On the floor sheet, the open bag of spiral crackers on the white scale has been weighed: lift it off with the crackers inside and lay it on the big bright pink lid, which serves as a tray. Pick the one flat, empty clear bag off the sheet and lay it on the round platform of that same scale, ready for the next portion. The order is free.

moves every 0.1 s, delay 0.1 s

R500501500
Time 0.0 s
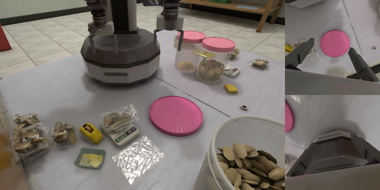C539 R451586445500600500400500503104e394504443 L528577433500600500600500497104e511530505

R498500497499500500500
R492495483496500500500 L500501500
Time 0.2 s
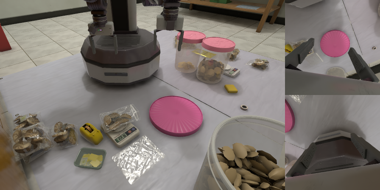C539 R451586445500600500400500503104e394504443 L528577433500600500600500497104e511530505

R480484460490500499500e478481488
R466470433483500499500e463467482
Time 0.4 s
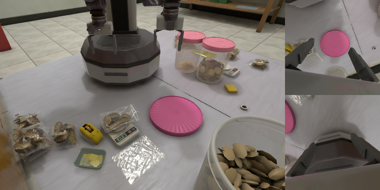C539 R449585441500600497400500503104e393503443 L528577433500600500600500497104e511530504

R454452412477500499500e450453480
R445434400472500500500e442444484
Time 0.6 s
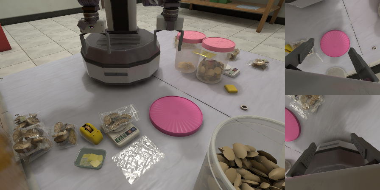C539 R442579428501599485400501503104e387498440 L528577433500600500600500497104e511531504

R439417399469500501500e438436490
R438406408468500501500e438433499
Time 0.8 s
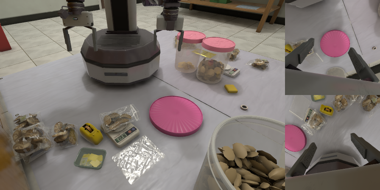C539 R431566408501595467400502503104e376488436 L528577433500600500600500497104e511530504

R442402424470500502500e443436506
R450409442473501502500e452445512
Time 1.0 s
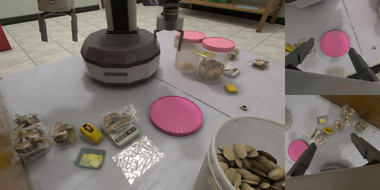C539 R420548392500586449400502502104e365475436 L528577433500600500600500497104e511530504

R462426461479501502500e465459514
R475450477486501501500e477474512
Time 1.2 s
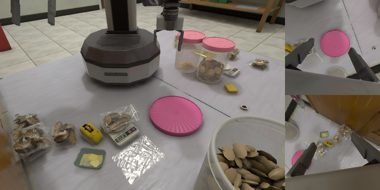C539 R411530381499576435400501503104e355464438 L528577433500600500600500497104e511531504

R488475490493500501500e489487506
R496492497497500500500
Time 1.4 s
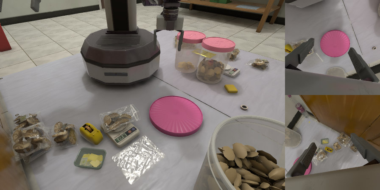C539 R406522378498571429400500503104e350458440 L528577433500600500600500497104e511530504

hold
hold
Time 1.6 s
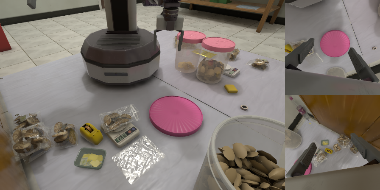C539 R406521377498570428400500503104e349457441 L528577433500600500600500497104e511531504

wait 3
R501501501
hold
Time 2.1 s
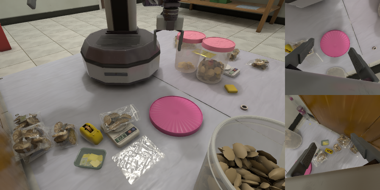C539 R406521377498570428400500503104e348457441 L528577433500600500600500497104e511531504

R501501501
hold
hold
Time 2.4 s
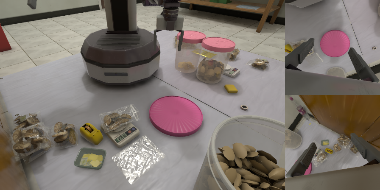C539 R406521377498570428400500503104e349457441 L528577433500600500600500497104e511531504

L500500500
L499499495498502499500
L498495482495507498500
L496489465490514495500
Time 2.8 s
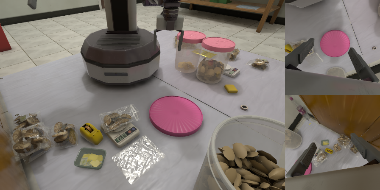C539 R406521377498570428400500503104e349457441 L528577432500600500600500496104e511531504

L493481448486520493500
L486472434481527490500
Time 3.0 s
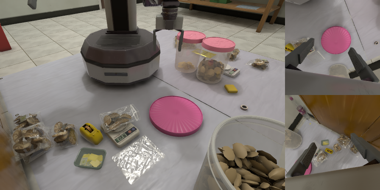C539 R406521377498570428400500503104e349457441 L528575427503600495599497489104e512531502

L477463422477534488500
L465453415474541486500
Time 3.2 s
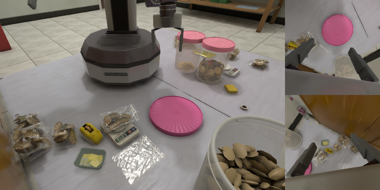C539 R406521377498570428400500503104e349457441 L526571415507598483596489474104e515530498

L452445414472546484500
L440440420471550482500
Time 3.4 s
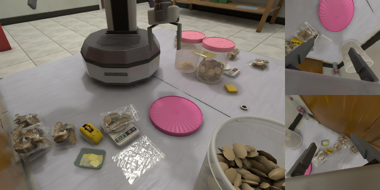C539 R406521377498570428400500503104e349457441 L520562399509593465585475454104e520530491

L429439431470553480500
L422441446470554481500e536478454
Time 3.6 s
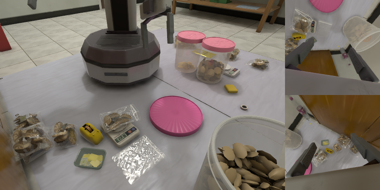C539 R406521377498570428400500503104e349457441 L510551384506585447563456437104e525528482

L422447463471551483500e540473456
L427456480474548486500e542469459
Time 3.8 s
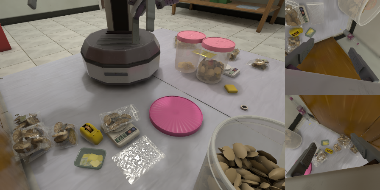C539 R406521377498570428400500503104e349457441 L496540372495573432532436430104e532523473

L438470495479545489500e545464463
L450484510484542490500e547459467
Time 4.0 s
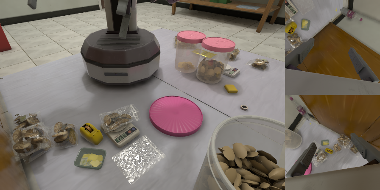C539 R406521377498570428400500503104e349457441 L482531367480562424504423437104e540518465

L465499521489540491500e548455472
L480511530494537490500e547454478
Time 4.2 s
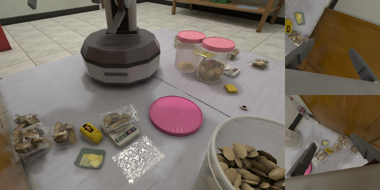C539 R406521377498570428400500503104e349457441 L472527368463555425482417448104e548511459

L496520536499533490500e544453483
L510525539502529491500e540455489
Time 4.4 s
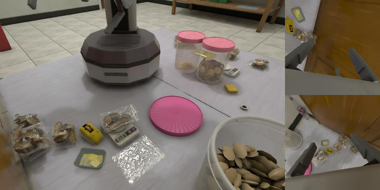C539 R406521377498570428400500503104e349457441 L467528373449554433465416458104e557502454

L520527539505525492500e537457494
L527526537507520493500e532461498
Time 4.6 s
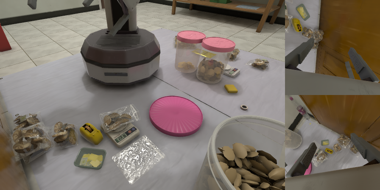C539 R406521377498570428400500503104e349457441 L468533380442558444452419466104e565494452

L529522534508516494500e526465500
L528518531508513496500e522472503
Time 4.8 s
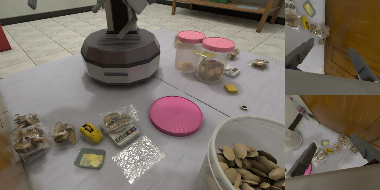C539 R406521377498570428400500503104e349457441 L473538386438563454444423470104e571487451

L525514525507510497500e517477503
L520511519506506498500e512484503
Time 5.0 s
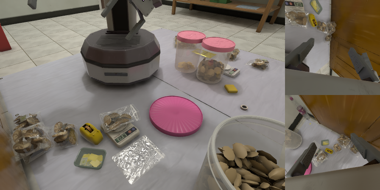C539 R406521377498570428400500503104e349457441 L478541392436567463439426471104e575481452

L513506512503503498500e507489501
L506503506502502499500
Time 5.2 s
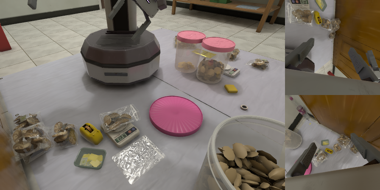C539 R406521377498570428400500503104e349457441 L482543396435570469437428471104e578478453

L501501502
hold
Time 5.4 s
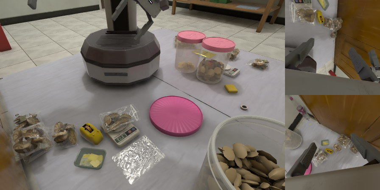C539 R406521377498570428400500503104e349457441 L484544398436571471436429471104e579476453

hold
hold
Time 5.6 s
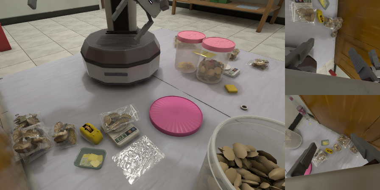C539 R406521377498570428400500503104e349457441 L484544398435571471436429471104e579476453

R500501501 L500501500
R500504501 L500503500
R500507501e501507499 L500507501e500507501
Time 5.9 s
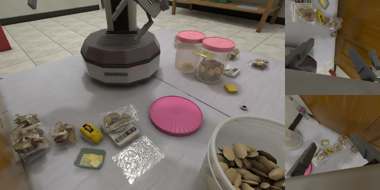C539 R406521377498570428400500503104e349457441 L484544398435571471436429471104e579476453

R500512500e501511499 L500512501e500512501
R500516500e501516498 L500517501e501517500
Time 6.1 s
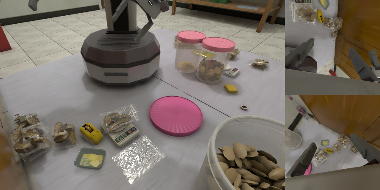C539 R406523377498570428400500503104e349458441 L484545398435571471436429471104e578477453

R500520500e501519499 L500519500e500519500
R500524501e501523500 L500524500e500523500
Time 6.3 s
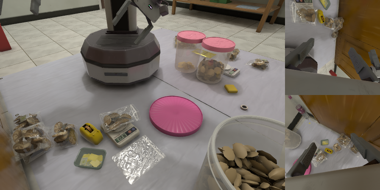C539 R406526377498570428400500503104e349461441 L484549398435571471436429471104e579480453

R500527501e500526501 L500527500e499525501
R500530501e500528502 L500530501e499527501
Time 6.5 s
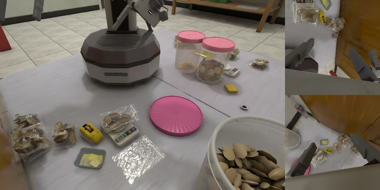C539 R406530377498570428400500503104e349465441 L484553398435571471436429471104e579484453

R499529500e500527501 L500528501e499526501
R499527500e500526500 L500527500e500525500
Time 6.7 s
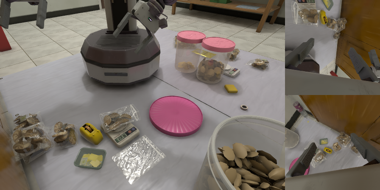C539 R406536377498570428400500503104e349471441 L484559398435571471435429471104e578490453

R500526500e500526500 L500527500e500526500
R500526501e500526500 L500526500e500525500
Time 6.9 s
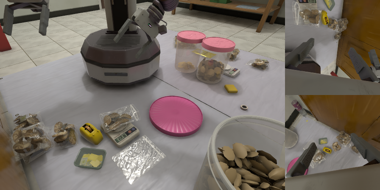C539 R406541377498570428400500503104e349476441 L484564398435571471436429471104e578494453

R500526501e501526500 L500525501e500525500
R500526501e501526499 L500526501e500525500
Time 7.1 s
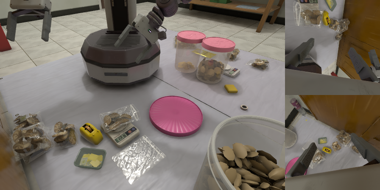C539 R406546377498570428400500503104e349481441 L484569398435571471436429471104e578499453

R500525500e501525499 L500526501e500526500
R500525500e501525499 L500526500e500526500
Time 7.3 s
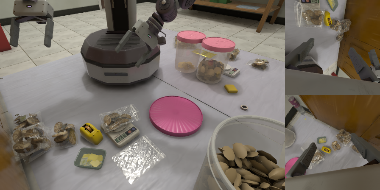C539 R406551377498570428400500503104e349486442 L484574398435571471435429471104e578504453

R500527500e500526500 L500527500e500526500
R500528500e500527500 L500527500e500526500
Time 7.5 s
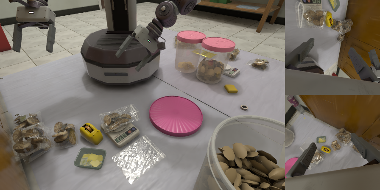C539 R406556377498570428400500503104e349490441 L484578398435571471435429471104e578509453

R500528501e500527500 L500528500e500526500
R500527501e500527500 L500528500e500526500
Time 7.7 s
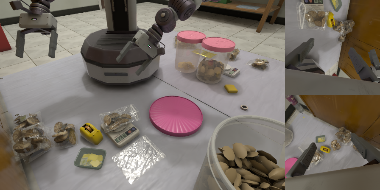C539 R406561377498570428400500503104e349495441 L484583398435571471436429471104e578514453

R500525501e501525499 L500525500e500525500
R499525500e501525499 L500525501e500525500
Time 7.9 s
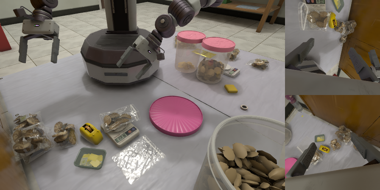C539 R406566377498570428400500503104e349500442 L484589398435571471436429471104e578519453

R500526500e501525499 L500526501e500526500
R500526500e500526500 L500527501e500526500
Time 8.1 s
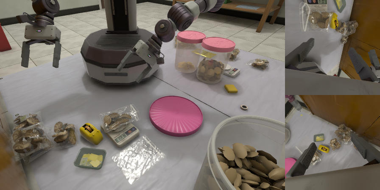C539 R406571377498570428400500503104e349505441 L484593398435571471435429471104e578524453

R500528500e500527500 L500527500e500526500
R500527500e500527500 L500527500e500526500
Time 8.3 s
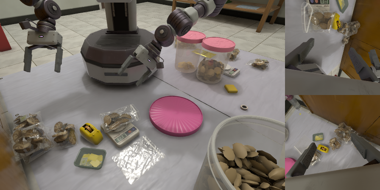C539 R406575377498570428400500503104e349510441 L484598398435571471436429471104e578529453

R500528501e500527500 L500528500e500527500
R500525501e501525499 L500526500e500526500
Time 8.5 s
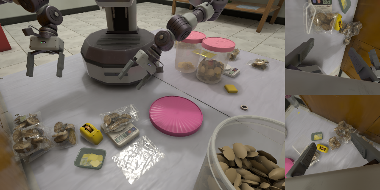C539 R406581377498570428400500503104e349515442 L484603398435571471436429471104e578534453

R500527500e501526500 L500527500e500526500
R500526500e501526500 L500526500e500525500
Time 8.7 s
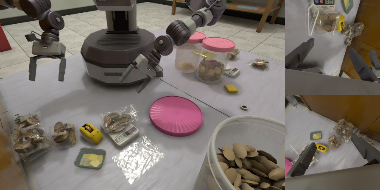C539 R406585377498570428400500503104e349520441 L484608398435571471436429471104e578539453

R500527500e500526500 L500526500e500525500
R500526500e500525500 L500526500e500526500
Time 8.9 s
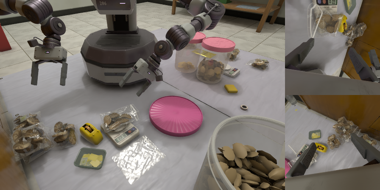C539 R406591377498570428400500503104e349525441 L484613398435571471436429471104e578544453

R500526500e500526500 L500526500e500526500
R499525501e501525499 L500525500e500525500
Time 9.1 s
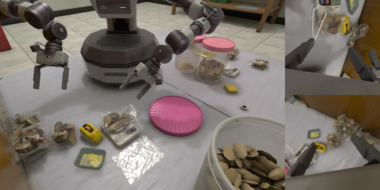C539 R406595377498570428400500503104e349530441 L484618398435571471436429471104e578549453

R500522501e501523498 L500522501e501523500
R500518500e502518497 L500518500e501520500
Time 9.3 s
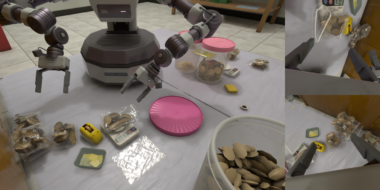C539 R406600378498570428400500503104e349535441 L484623398435571471436429471104e578554453

R500513500e502513498 L500513500e501515501
R500509500e501508499 L500508499e500509500
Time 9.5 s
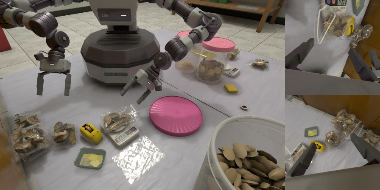C539 R406603377498570428400500503104e349539441 L484626398435571471436429471104e579558453

Re501504500 L500505500e500503500
hold
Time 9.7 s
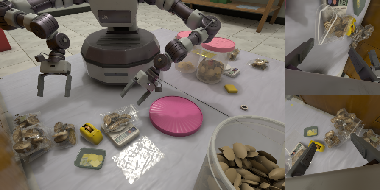C539 R406604377498570428400500503104e349540441 L484627398435571471436429471104e579560453

hold
hold
L499507501500500500476
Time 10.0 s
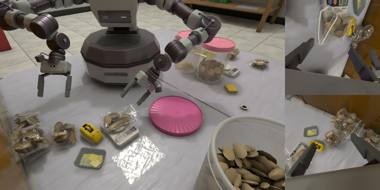C539 R406604377498570428400500503104e349541441 L484627398435571471436429471104e579560453

L497514502
L495522503
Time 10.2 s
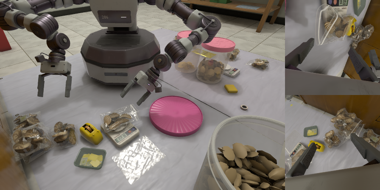C539 R406604377498570428400500503104e349541441 L484628398435571471436429471103e578560453

L493525502
L490524500
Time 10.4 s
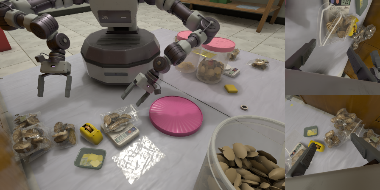C539 R406605377498570428400500503104e349541441 L483631398435571471436429471089e577562453

L488520498499499500500
L488513496
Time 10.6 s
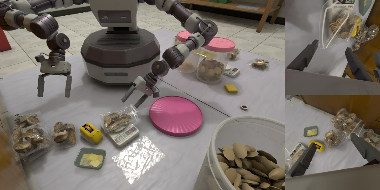C539 R406605377498570428400500503104e349541441 L481636398435571472436429471080e575565453

L490508497499500500460
L494504497500500500460
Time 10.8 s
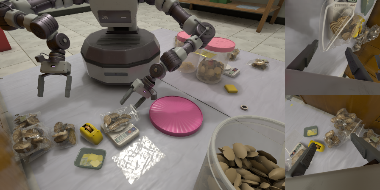C539 R406605377498570428400500503104e349541441 L479639398436571471436429471080e573568452

L498502499500500500460
L500500500500500500460
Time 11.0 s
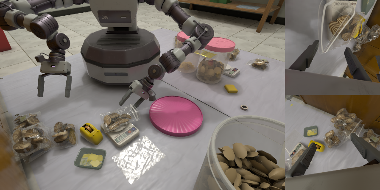C539 R406605377498570428400500503104e349541441 L477640397435570471436429471071e572568451

L500500500500500500460
L500500500500500500460
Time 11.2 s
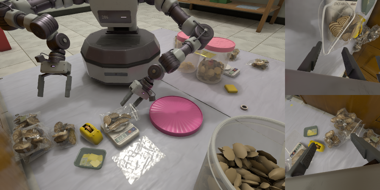C539 R406605377498570428400500503104e349541441 L477640397435571471436429471053e572568451

L500501500500500500490
L500500500500500500490
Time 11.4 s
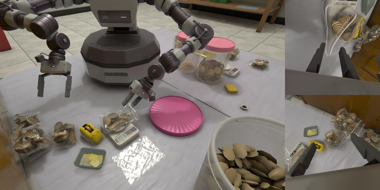C539 R406605377498570428400500503104e349541441 L477640397435571471436429471035e572568451

L500501500500500500490
L500501500500500500490
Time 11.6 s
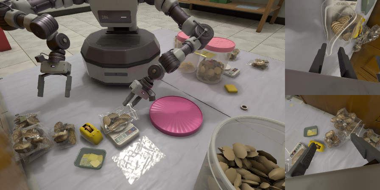C539 R406605377498570428400500503104e349541441 L477640397435571471436429471032e572568451

L500501500500500500490
L500500500500500500490
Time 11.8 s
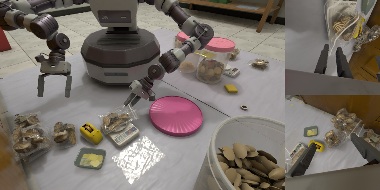C539 R406605377498570428400500503104e349541441 L477640397435571471436429471021e572568451

L500499500500500500478
L500498500
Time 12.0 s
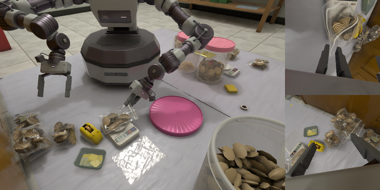C539 R406605377498570428400500503104e349541441 L477640397435571471436429471015e572568451

L500497500
L500495500
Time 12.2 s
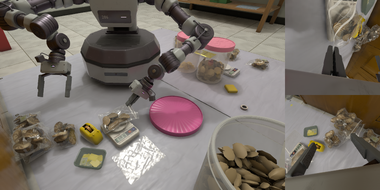C539 R406605377498570428400500503104e349541441 L477639397435571471436429471003e572568451

L500492500
L499487499
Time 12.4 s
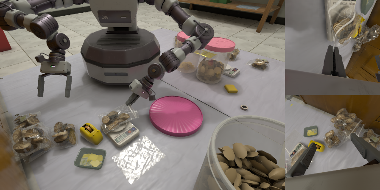C539 R406605377498570428400500503104e349541441 L477638397435571471436429471003e572568451

L499482497
L497475495
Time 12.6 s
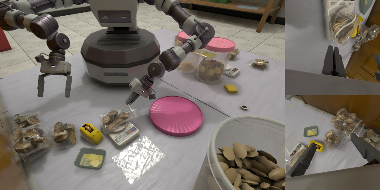C539 R406605377498570428400500503104e349541441 L477636397435571471436429471002e573567451

L496470494
L495465494
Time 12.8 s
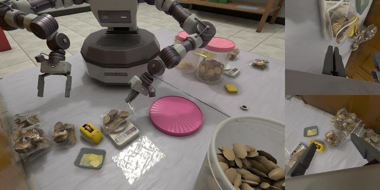C539 R406605377498570428400500503104e349541441 L477632396436571471436429471002e573565450

L496463494
L495461493
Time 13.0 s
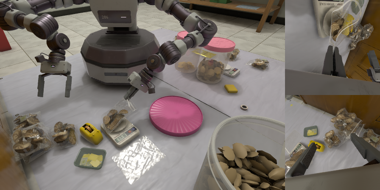C539 R406605377498570428400500503104e349541441 L476625395436571471436429471002e573562448

L495463493
L495464493
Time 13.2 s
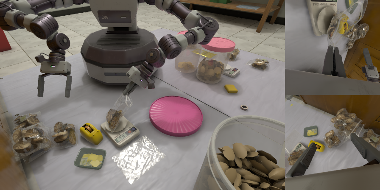C539 R406605377498570428400500503104e349541441 L475618394435571471436429471002e574559446

L496469495e499480489
L497475495
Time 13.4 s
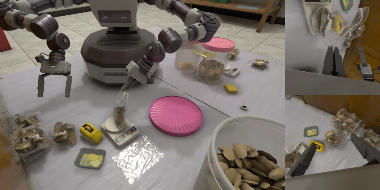C539 R406605377498570428400500503104e349541441 L474611392435571471436429471002e573555444

L498481496
L498489498
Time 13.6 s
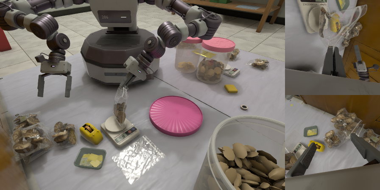C539 R406605377498570428400500503104e349541441 L474606391435571471436429471002e573551442

hold
hold
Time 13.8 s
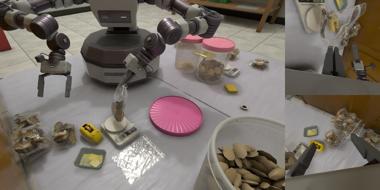C539 R406605377498570428400500503104e349541441 L473603391435571471436429471002e573550441

hold
hold
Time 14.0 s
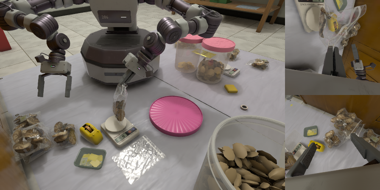C539 R406605377498570428400500503104e349541441 L473603391435571471436429471002e573550441

hold
hold
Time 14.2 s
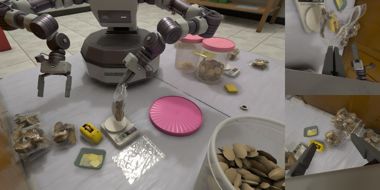C539 R406605377498570428400500503104e349541441 L473603391435571471436429471002e573550441

hold
hold
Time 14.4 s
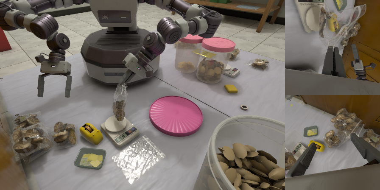C539 R406605377498570428400500503104e349541441 L473603391435571471436429471002e573550441

hold
hold
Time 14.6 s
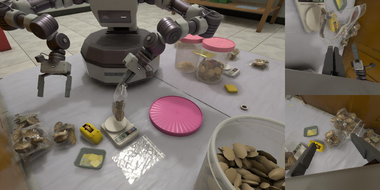C539 R406605377498570428400500503104e349541441 L473603391435571471436429471002e573550441

hold
L500501500
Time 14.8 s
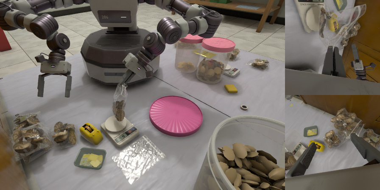C539 R406605377498570428400500503104e349541441 L473603391435571471436429471002e573550441

L503501500
L511501500499498500500
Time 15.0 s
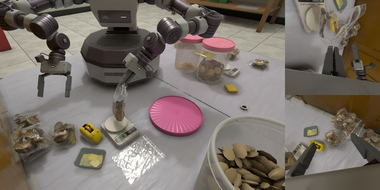C539 R406605377498570428400500503104e349541441 L473603391435571471436429471002e573550441

L521501499499495500500
L531501499500493500500
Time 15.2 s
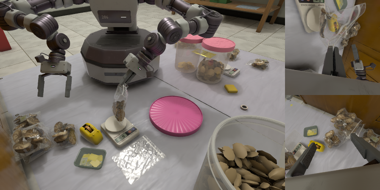C539 R406605377498570428400500503104e349541441 L474603391436571470436429470002e574550442

L539500497500491500500
L547500497500489500500
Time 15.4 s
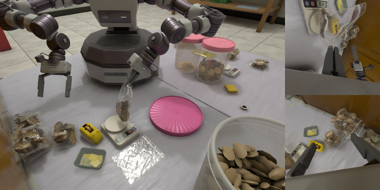C539 R406605377498570428400500503104e349541441 L480603391437571467437429468002e577549445

L553501497500488500500
L556501497500488500500
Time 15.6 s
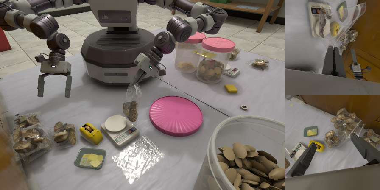C539 R406605377498570428400500503104e349541441 L488603390439571463440429464002e582548451

L556502497500488500500
L555503498500488500500
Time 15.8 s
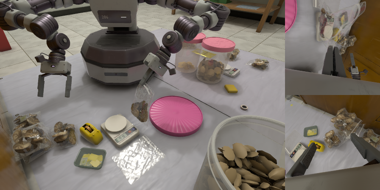C539 R406605377498570428400500503104e349541441 L499603389442571459443429459002e587546457

L551507501500489499500
L544511504499492499500
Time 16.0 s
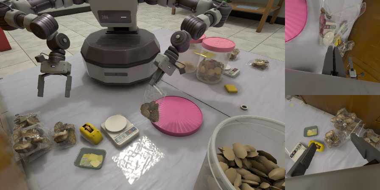C539 R406605377498570428400500503104e349541441 L509603389446571455446429454002e591544464

L535517509
L529524515500499500500
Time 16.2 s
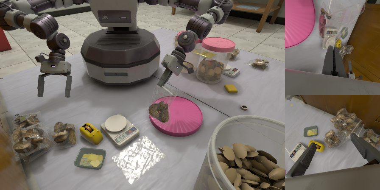C539 R406605377498570428400500503104e349541441 L518605389449571451448430451002e594542470

L526528521
L528530527
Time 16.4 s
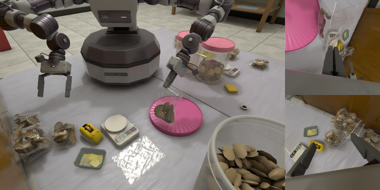C539 R406605377498570428400500503104e349541441 L524609392450571451449429451002e596541474

L530530530
L531532530
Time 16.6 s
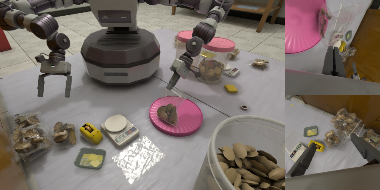C539 R406605377498570428400500503104e349541441 L529615397450571451449430451002e598540479

L528535528
L524536524
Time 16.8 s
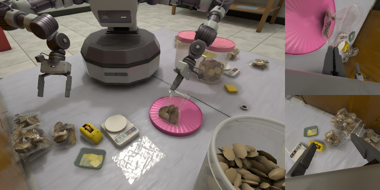C539 R406605377498570428400500503104e349541441 L535620402450571451449430451002e599539484

L521534520
L516531516
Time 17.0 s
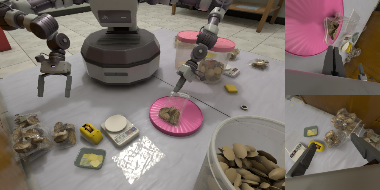C539 R406605377498570428400500503104e349541441 L540627407450571451449430451002e600538487

L512526512
L508521509
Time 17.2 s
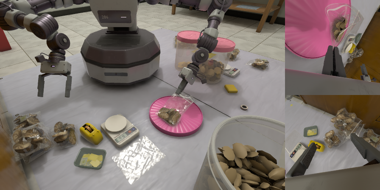C539 R406605377498570428400500503104e349541441 L543633410450571451449430451002e600540487

L506514506
L503508503
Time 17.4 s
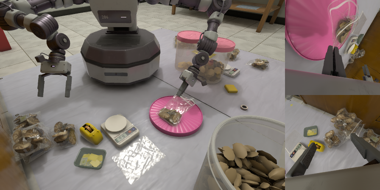C539 R406605377498570428400500503104e349541441 L545637412450571451449429451002e599541487

hold
hold
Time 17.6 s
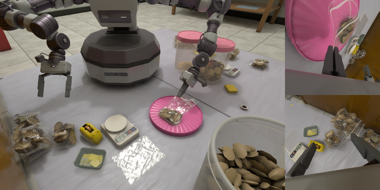C539 R406605377498570428400500503104e349541441 L545639413450571451449430451002e599542488

hold
hold
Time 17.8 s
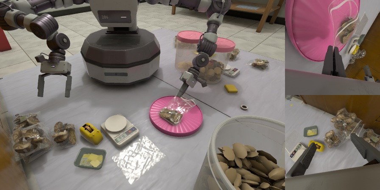C539 R406605377498570428400500503104e349541441 L545639413450571451449430451002e599542487

hold
L499500499
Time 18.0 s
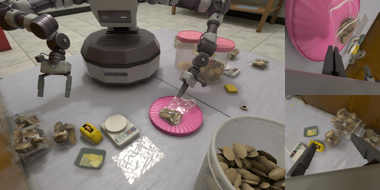C539 R406605377498570428400500503104e349541441 L545639413450571451449430451002e599542487

hold
hold
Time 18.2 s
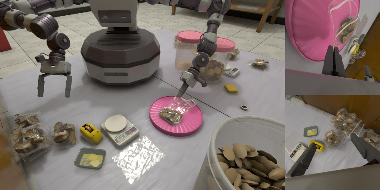C539 R406605377498570428400500503104e349541441 L545639413450571451449430451002e599542487

L500500500
hold
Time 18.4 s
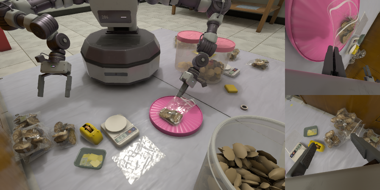C539 R406605377498570428400500503104e349541441 L545639413450571451449430451002e599542487

hold
L500500500500499500519
hold
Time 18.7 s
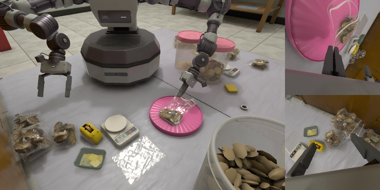C539 R406605377498570428400500503104e349541441 L545639413450571451449430451002e599542487

hold
hold
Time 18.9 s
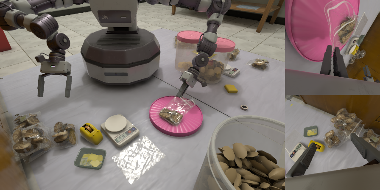C539 R406605377498570428400500503104e349541441 L545639413450571450449430451012e599542487

hold
hold
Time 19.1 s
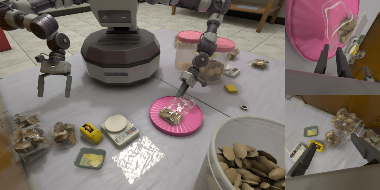C539 R406605377498570428400500503104e349541441 L545639413450571450449430451022e599542487

L500500501500501500538
L501500501
L504498503
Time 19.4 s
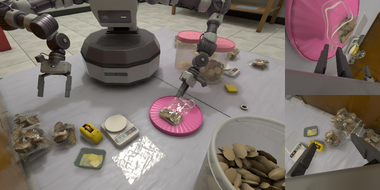C539 R406605377498570428400500503104e349541441 L545639413450571451449430451023e599542487

L508496507
L512491512500499501500
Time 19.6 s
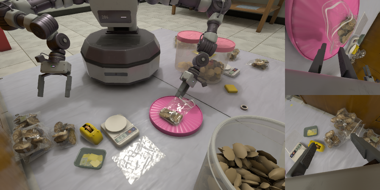C539 R406605377498570428400500503104e349541441 L546639413450571451449430451039e599542488

L516483516
L516475516
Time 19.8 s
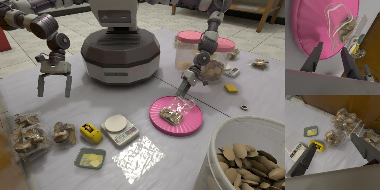C539 R406605377498570428400500503104e349541441 L548637415450571451449430451056e600539489

L512468511
L504468502
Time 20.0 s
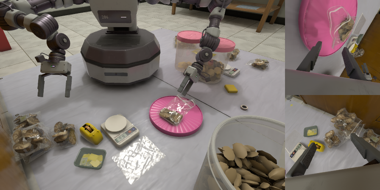C539 R406605377498570428400500503104e349541441 L551633418450571450450429450060e601534493

L494473491499501498500
L484482479499503495500
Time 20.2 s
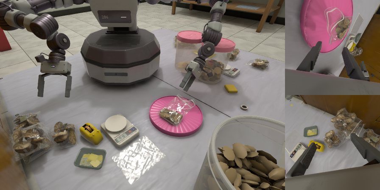C539 R406605377498570428400500503104e349541441 L552626419450571450450429450060e602529495

L475492467497507491500
L470499459496509487500
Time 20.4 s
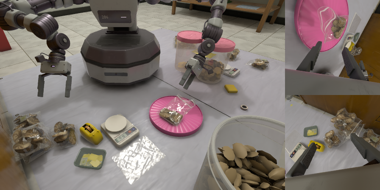C539 R406605377498570428400500503104e349541441 L550622416451572451447430452060e602528495

L466504454495511484500e489534457
L464506452495511483500
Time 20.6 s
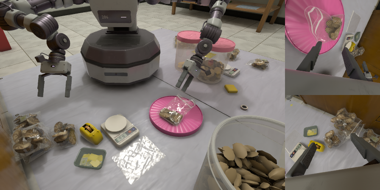C539 R406605377498570428400500503104e349541441 L544622409453574452439433457060e601534490

L464506451495511483500
L465507452496511483500
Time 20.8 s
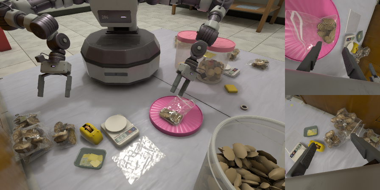C539 R406605377498570428400500503104e349541441 L538623399458577452429439464060e598540480

L464506450495511482500
L464506450495511482500
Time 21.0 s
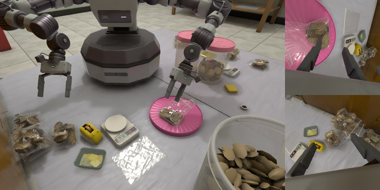C539 R406605377498570428400500503104e349541441 L531624390463580453421446471060e593546470

L464506451495511482500
L465506451495510483500
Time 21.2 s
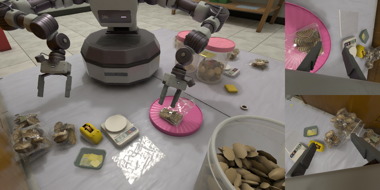C539 R406605377498570428400500503104e349541441 L524625381469583453413455479060e586550458

L465506450495511483500
L465506451495511483500
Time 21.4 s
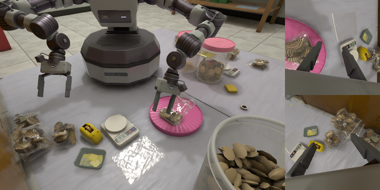C539 R406605377498570428400500503104e349541441 L517626371475584452407465486060e578553448

L465505450495511482500
L466508452495510483500
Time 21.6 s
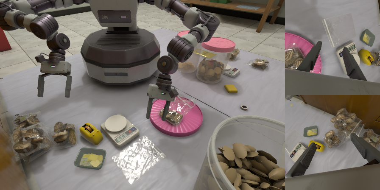C539 R406605377498570428400500503104e349541441 L511627362481585451403475494060e568554438

L468513454495510484500
L473522462495508486500
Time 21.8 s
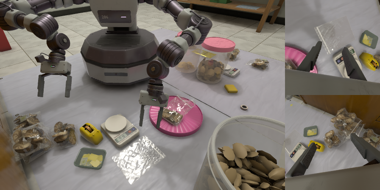C539 R406605377498570428400500503104e349541441 L504628353487586450401486502060e557554430

L480532472497505491500
L487538482498502496500
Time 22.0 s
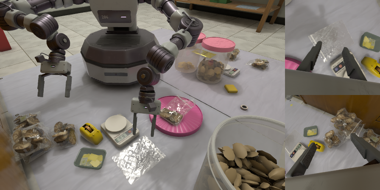C539 R406605377498570428400500503104e349541441 L499632345492585448400496508060e546554425

L495539491
L498535496
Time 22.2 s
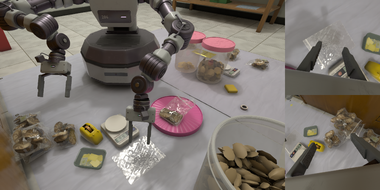C539 R406605377498570428400500503104e349541441 L496638341494585448401500510060e538557423

L501528499
L501519500
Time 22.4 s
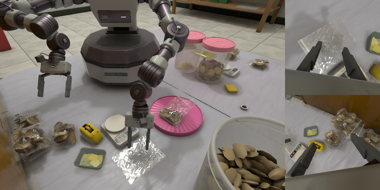C539 R406605377498570428400500503104e349541441 L495645340494585448401500510060e534560423

hold
hold
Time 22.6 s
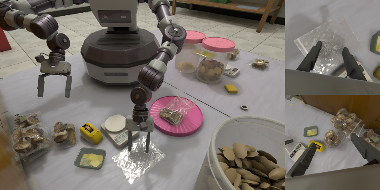C539 R406605377498570428400500503104e349541441 L495649340494585447401500510060e533562424

hold
hold
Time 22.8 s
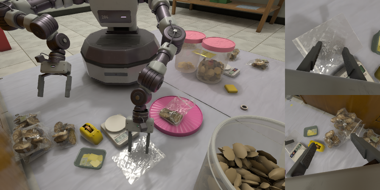C539 R406605377498570428400500503104e349541441 L495650340494585447401500510060e532563424

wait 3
L501501501
hold
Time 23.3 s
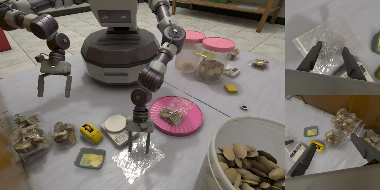C539 R406605377498570428400500503104e349541441 L495650340494585447401500510060e533563424

hold
hold
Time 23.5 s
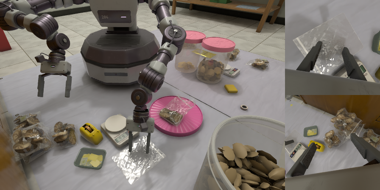C539 R406605377498570428400500503104e349541441 L495650340494585447401500510060e533563424

hold
L499503500
L499505500
L500507500
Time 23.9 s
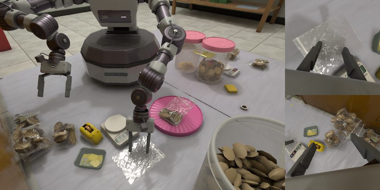C539 R406605377498570428400500503104e349541441 L495650340494585447401500510060e533563424

L501507500
L500507500
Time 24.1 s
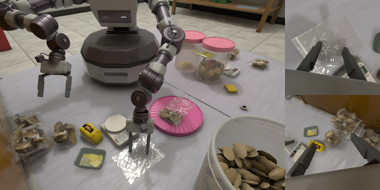C539 R406605377498570428400500503104e349541441 L495652340494585447401500510060e532564424

L499507500
L500506500
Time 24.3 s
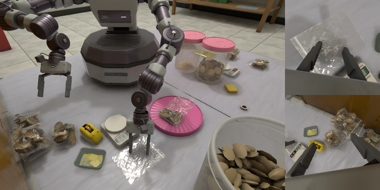C539 R406605377498570428400500503104e349541441 L495653340494585447401500510060e531564424

L500500500
L500500501
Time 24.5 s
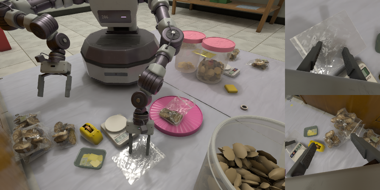C539 R406604377498570428400500503104e349541441 L495653340495585447400500510059e531565424

hold
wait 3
L500502500
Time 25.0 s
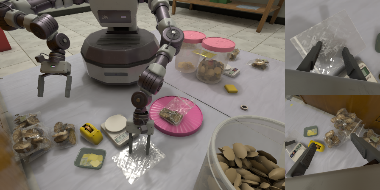C539 R406605377498570428400500503104e349541441 L495653340494585447401500510060e531564424

L500502500500500500490
L499503500500500500490
L499503500500500500490
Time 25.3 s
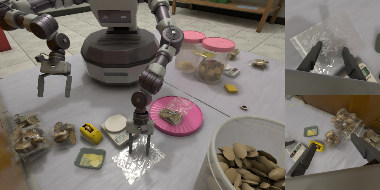C539 R406605377498570428400500503104e349541441 L496653340494585447401500510058e531564424

L499503500500500500492
L500503499500500500490
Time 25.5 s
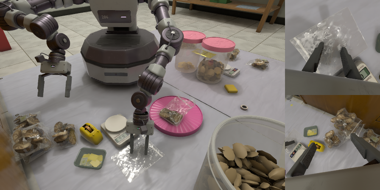C539 R406605377498570428400500503104e349541441 L495653340494585447401500510048e530565424

L501503499500500500490
L501503499500500500490
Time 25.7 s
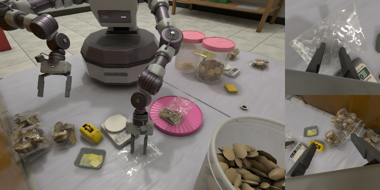C539 R406605377498570428400500503104e349541441 L495654340494585447401500510038e530565424

hold
L500503500500500500490
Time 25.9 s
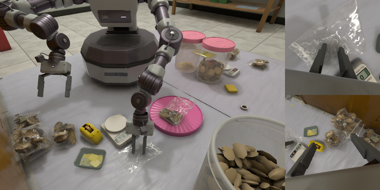C539 R406605377498570428400500503104e349541441 L495654339494585447401500510029e530565424

L500504499500500500490
L501504499500500500490
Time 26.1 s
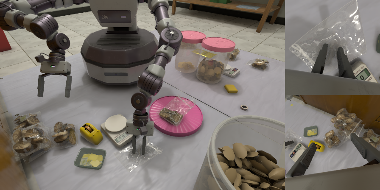C539 R406605377498570428400500503104e349541441 L495654339494585447401500510026e529565424

L501504500500500500490
L501505500500500500491
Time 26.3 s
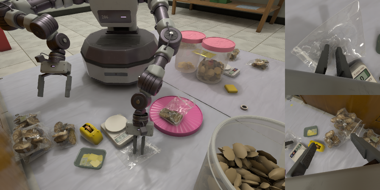C539 R406605377498570428400500503104e349541441 L495654339494585447401499510019e529565424

L500505500500500500492
L500505500500500500494
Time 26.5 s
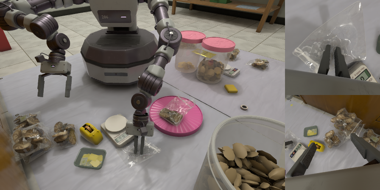C539 R406605377498570428400500503104e349541441 L495654339494585447400499510012e529565424

hold
hold
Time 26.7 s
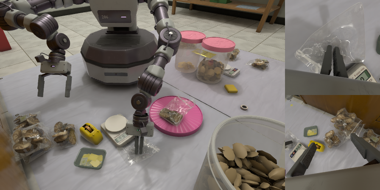C539 R406605377498570428400500503104e349541441 L495654339494584447400499510007e528565424

hold
L500503501
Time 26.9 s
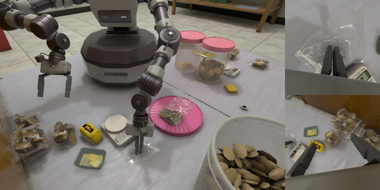C539 R406605377498570428400500503104e349541441 L495655338494584447400499510006e528565424

L500498502500501499490
L500490502
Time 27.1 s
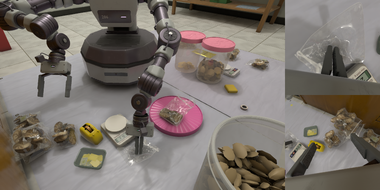C539 R406605377498570428400500503104e349541441 L495655338494584447400499510005e528565424

L501478502
L500469501
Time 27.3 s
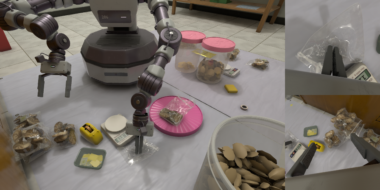C539 R406605377498570428400500503104e349541441 L495654339494585447401500510004e529565424

L500466502
L500466502501500500500
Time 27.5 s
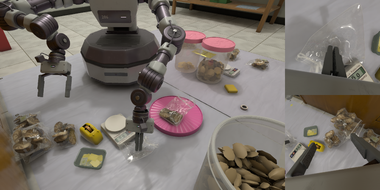C539 R406605377498570428400500503104e349541441 L495648339494584447401500511004e533562423

L500471502
L500478501
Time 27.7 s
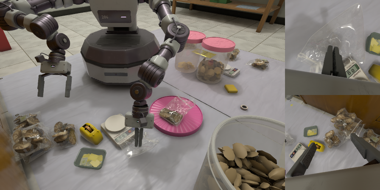C539 R406605377498570428400500503104e349541441 L495641340494585447401500511004e536559423

L500489501
L501495500
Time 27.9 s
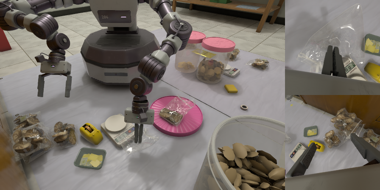C539 R406605377498570428400500503104e349541441 L495637340494585447401500511004e538556422

hold
hold
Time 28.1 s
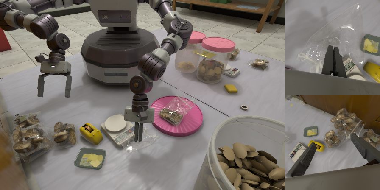C539 R406605377498570428400500503104e349541441 L495635340494585448401500511004e538556422

hold
L495501507500504500500
L489501515500509500500
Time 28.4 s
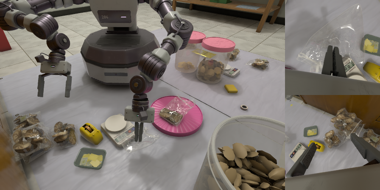C539 R406605377498570428400500503104e349541441 L495635340494585447401500511003e538556422

L483501524500514500500
L479501529500517500500
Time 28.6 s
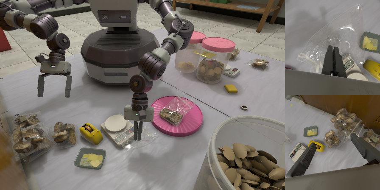C539 R406605377498570428400500503104e349541441 L493635342492585448401500515003e540556423

L476501534500519500500
L474501537500520500500
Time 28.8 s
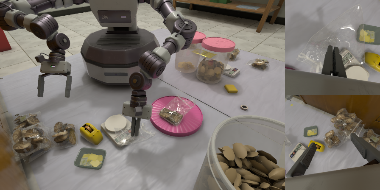C539 R406605377498570428400500503104e349541441 L490635347487585449403500525003e543556424

L474501537500520500500
L475502537500520500500
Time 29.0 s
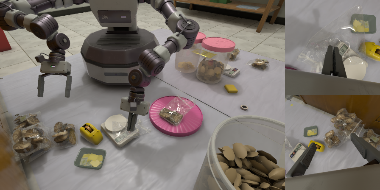C539 R406605377498570428400500503104e349541441 L485635354480585451407500538003e546556426

L474502538500521501500
L475502537500521501500
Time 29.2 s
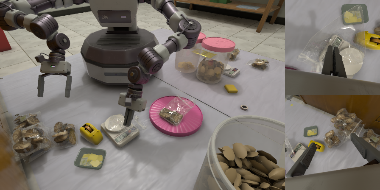C539 R406605377498570428400500503104e349541441 L480636361474585454413501549003e548557427

L476507536500519500500
L479514531500516500500
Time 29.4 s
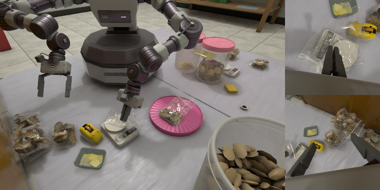C539 R406605377498570428400500503104e349541441 L475636368468585457421500561003e550557428

L485520523500510500500
L491523514
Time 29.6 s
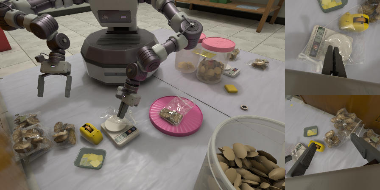C539 R406605377498570428400500503104e349541441 L471638375464585461428501569003e550558428

L496520506500501500500
L499516502
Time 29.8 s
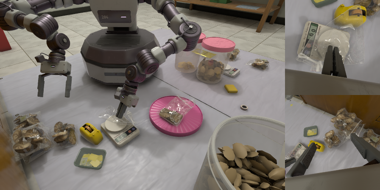C539 R406605377498570428400500503104e349541441 L469642378462585463431501572003e550561429

L500509500
hold
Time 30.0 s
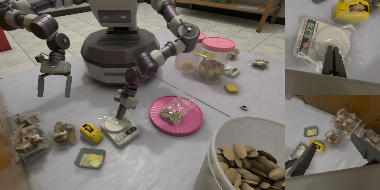C539 R406605377498570428400500503104e349541441 L469645378462585463431500572003e549563430

hold
hold
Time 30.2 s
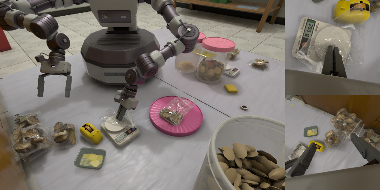C539 R406605377498570428400500503104e349541441 L469646378462585463431500572003e549563430

hold
L501503500500500500511
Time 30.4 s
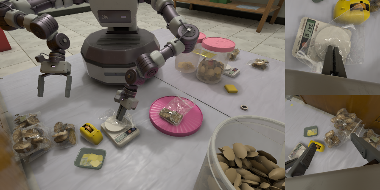C539 R406605377498570428400500503104e349541441 L469646378462585463431500572003e549563430

L501502501
L501501501500500500520
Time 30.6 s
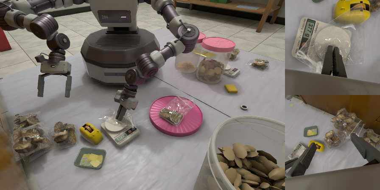C539 R406605377498570428400500503104e349541441 L469646378462585463431500572006e549563430

L501500502
L502500501501500500518
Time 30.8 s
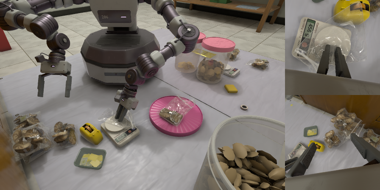C539 R406605377498570428400500503104e349541441 L468646378462584463431500572019e549563430

L502500502
L502500502500500500518
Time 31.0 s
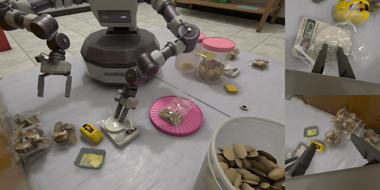C539 R406605377498570428400500503104e349541441 L469645378462585463431500572030e549563430

L501500502
L501500502500500500519
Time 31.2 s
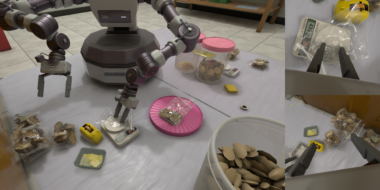C539 R406605377498570428400500503104e349541441 L469645379461585463431500572041e550563430

L501500502
L501499501
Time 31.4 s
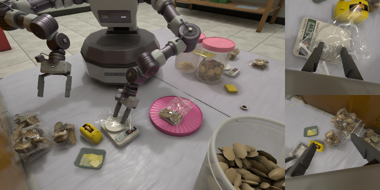C539 R406605377498570428400500503104e349541441 L469644379461584463431500572052e550563430

L501495501
L501488500
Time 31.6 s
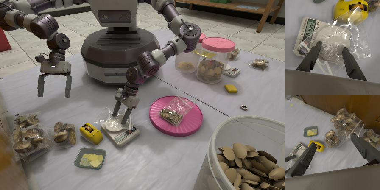C539 R406605377498570428400500503104e349541441 L469644379461584463431500572060e550562430

L500477499
L499469499
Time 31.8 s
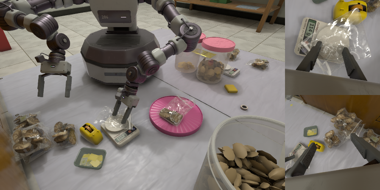C539 R406605377498570428400500503104e349541441 L470642379461585463431500572060e551561430

L499461499
L499457499
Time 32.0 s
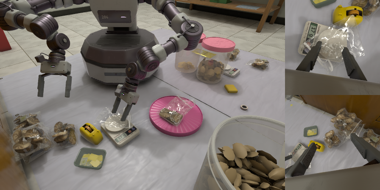C539 R406605377498570428400500503104e349541441 L469637379461584463431500572060e552558429

L499458498
L499463499
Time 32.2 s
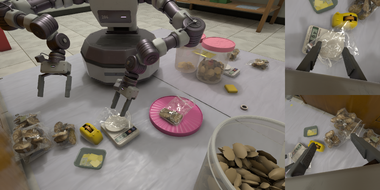C539 R406605377498570428400500503104e349541441 L469629379461584463431500572060e553554428

L499472499
L499479499501500500500
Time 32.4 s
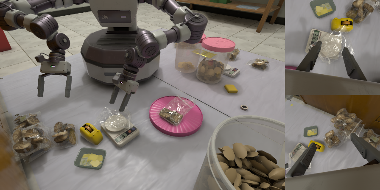C539 R406605377498570428400500503104e349541441 L469621379461584463431500572060e553550426

L499488500
hold
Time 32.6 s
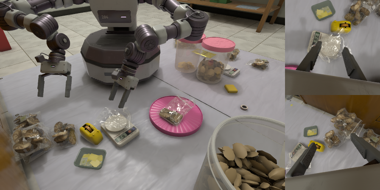C539 R406605377498570428400500503104e349541441 L469617378461585463431500572060e553547425

hold
hold
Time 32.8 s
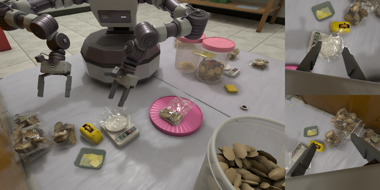C539 R406605377498570428400500503104e349541441 L469615378461585464431499572060e553546425

hold
hold
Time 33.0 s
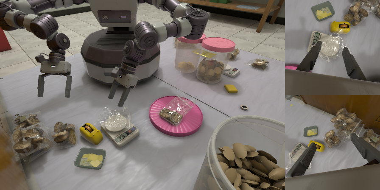C539 R406605377498570428400500503104e349541441 L469615378461585464431499572060e553546425

hold
hold
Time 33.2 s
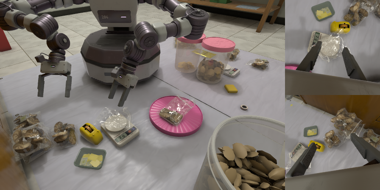C539 R406605377498570428400500503104e349541441 L469615378461585464431499572060e553546425

hold
hold
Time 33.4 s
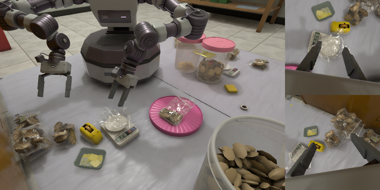C539 R406605377498570428400500503104e349541441 L469615378461585464431499572060e553546425

hold
hold
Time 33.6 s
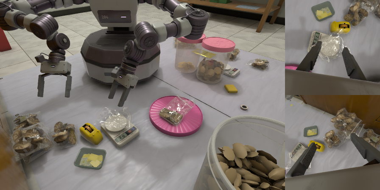C539 R406605377498570428400500503104e349541441 L469615378461585464431499572060e553546425

done
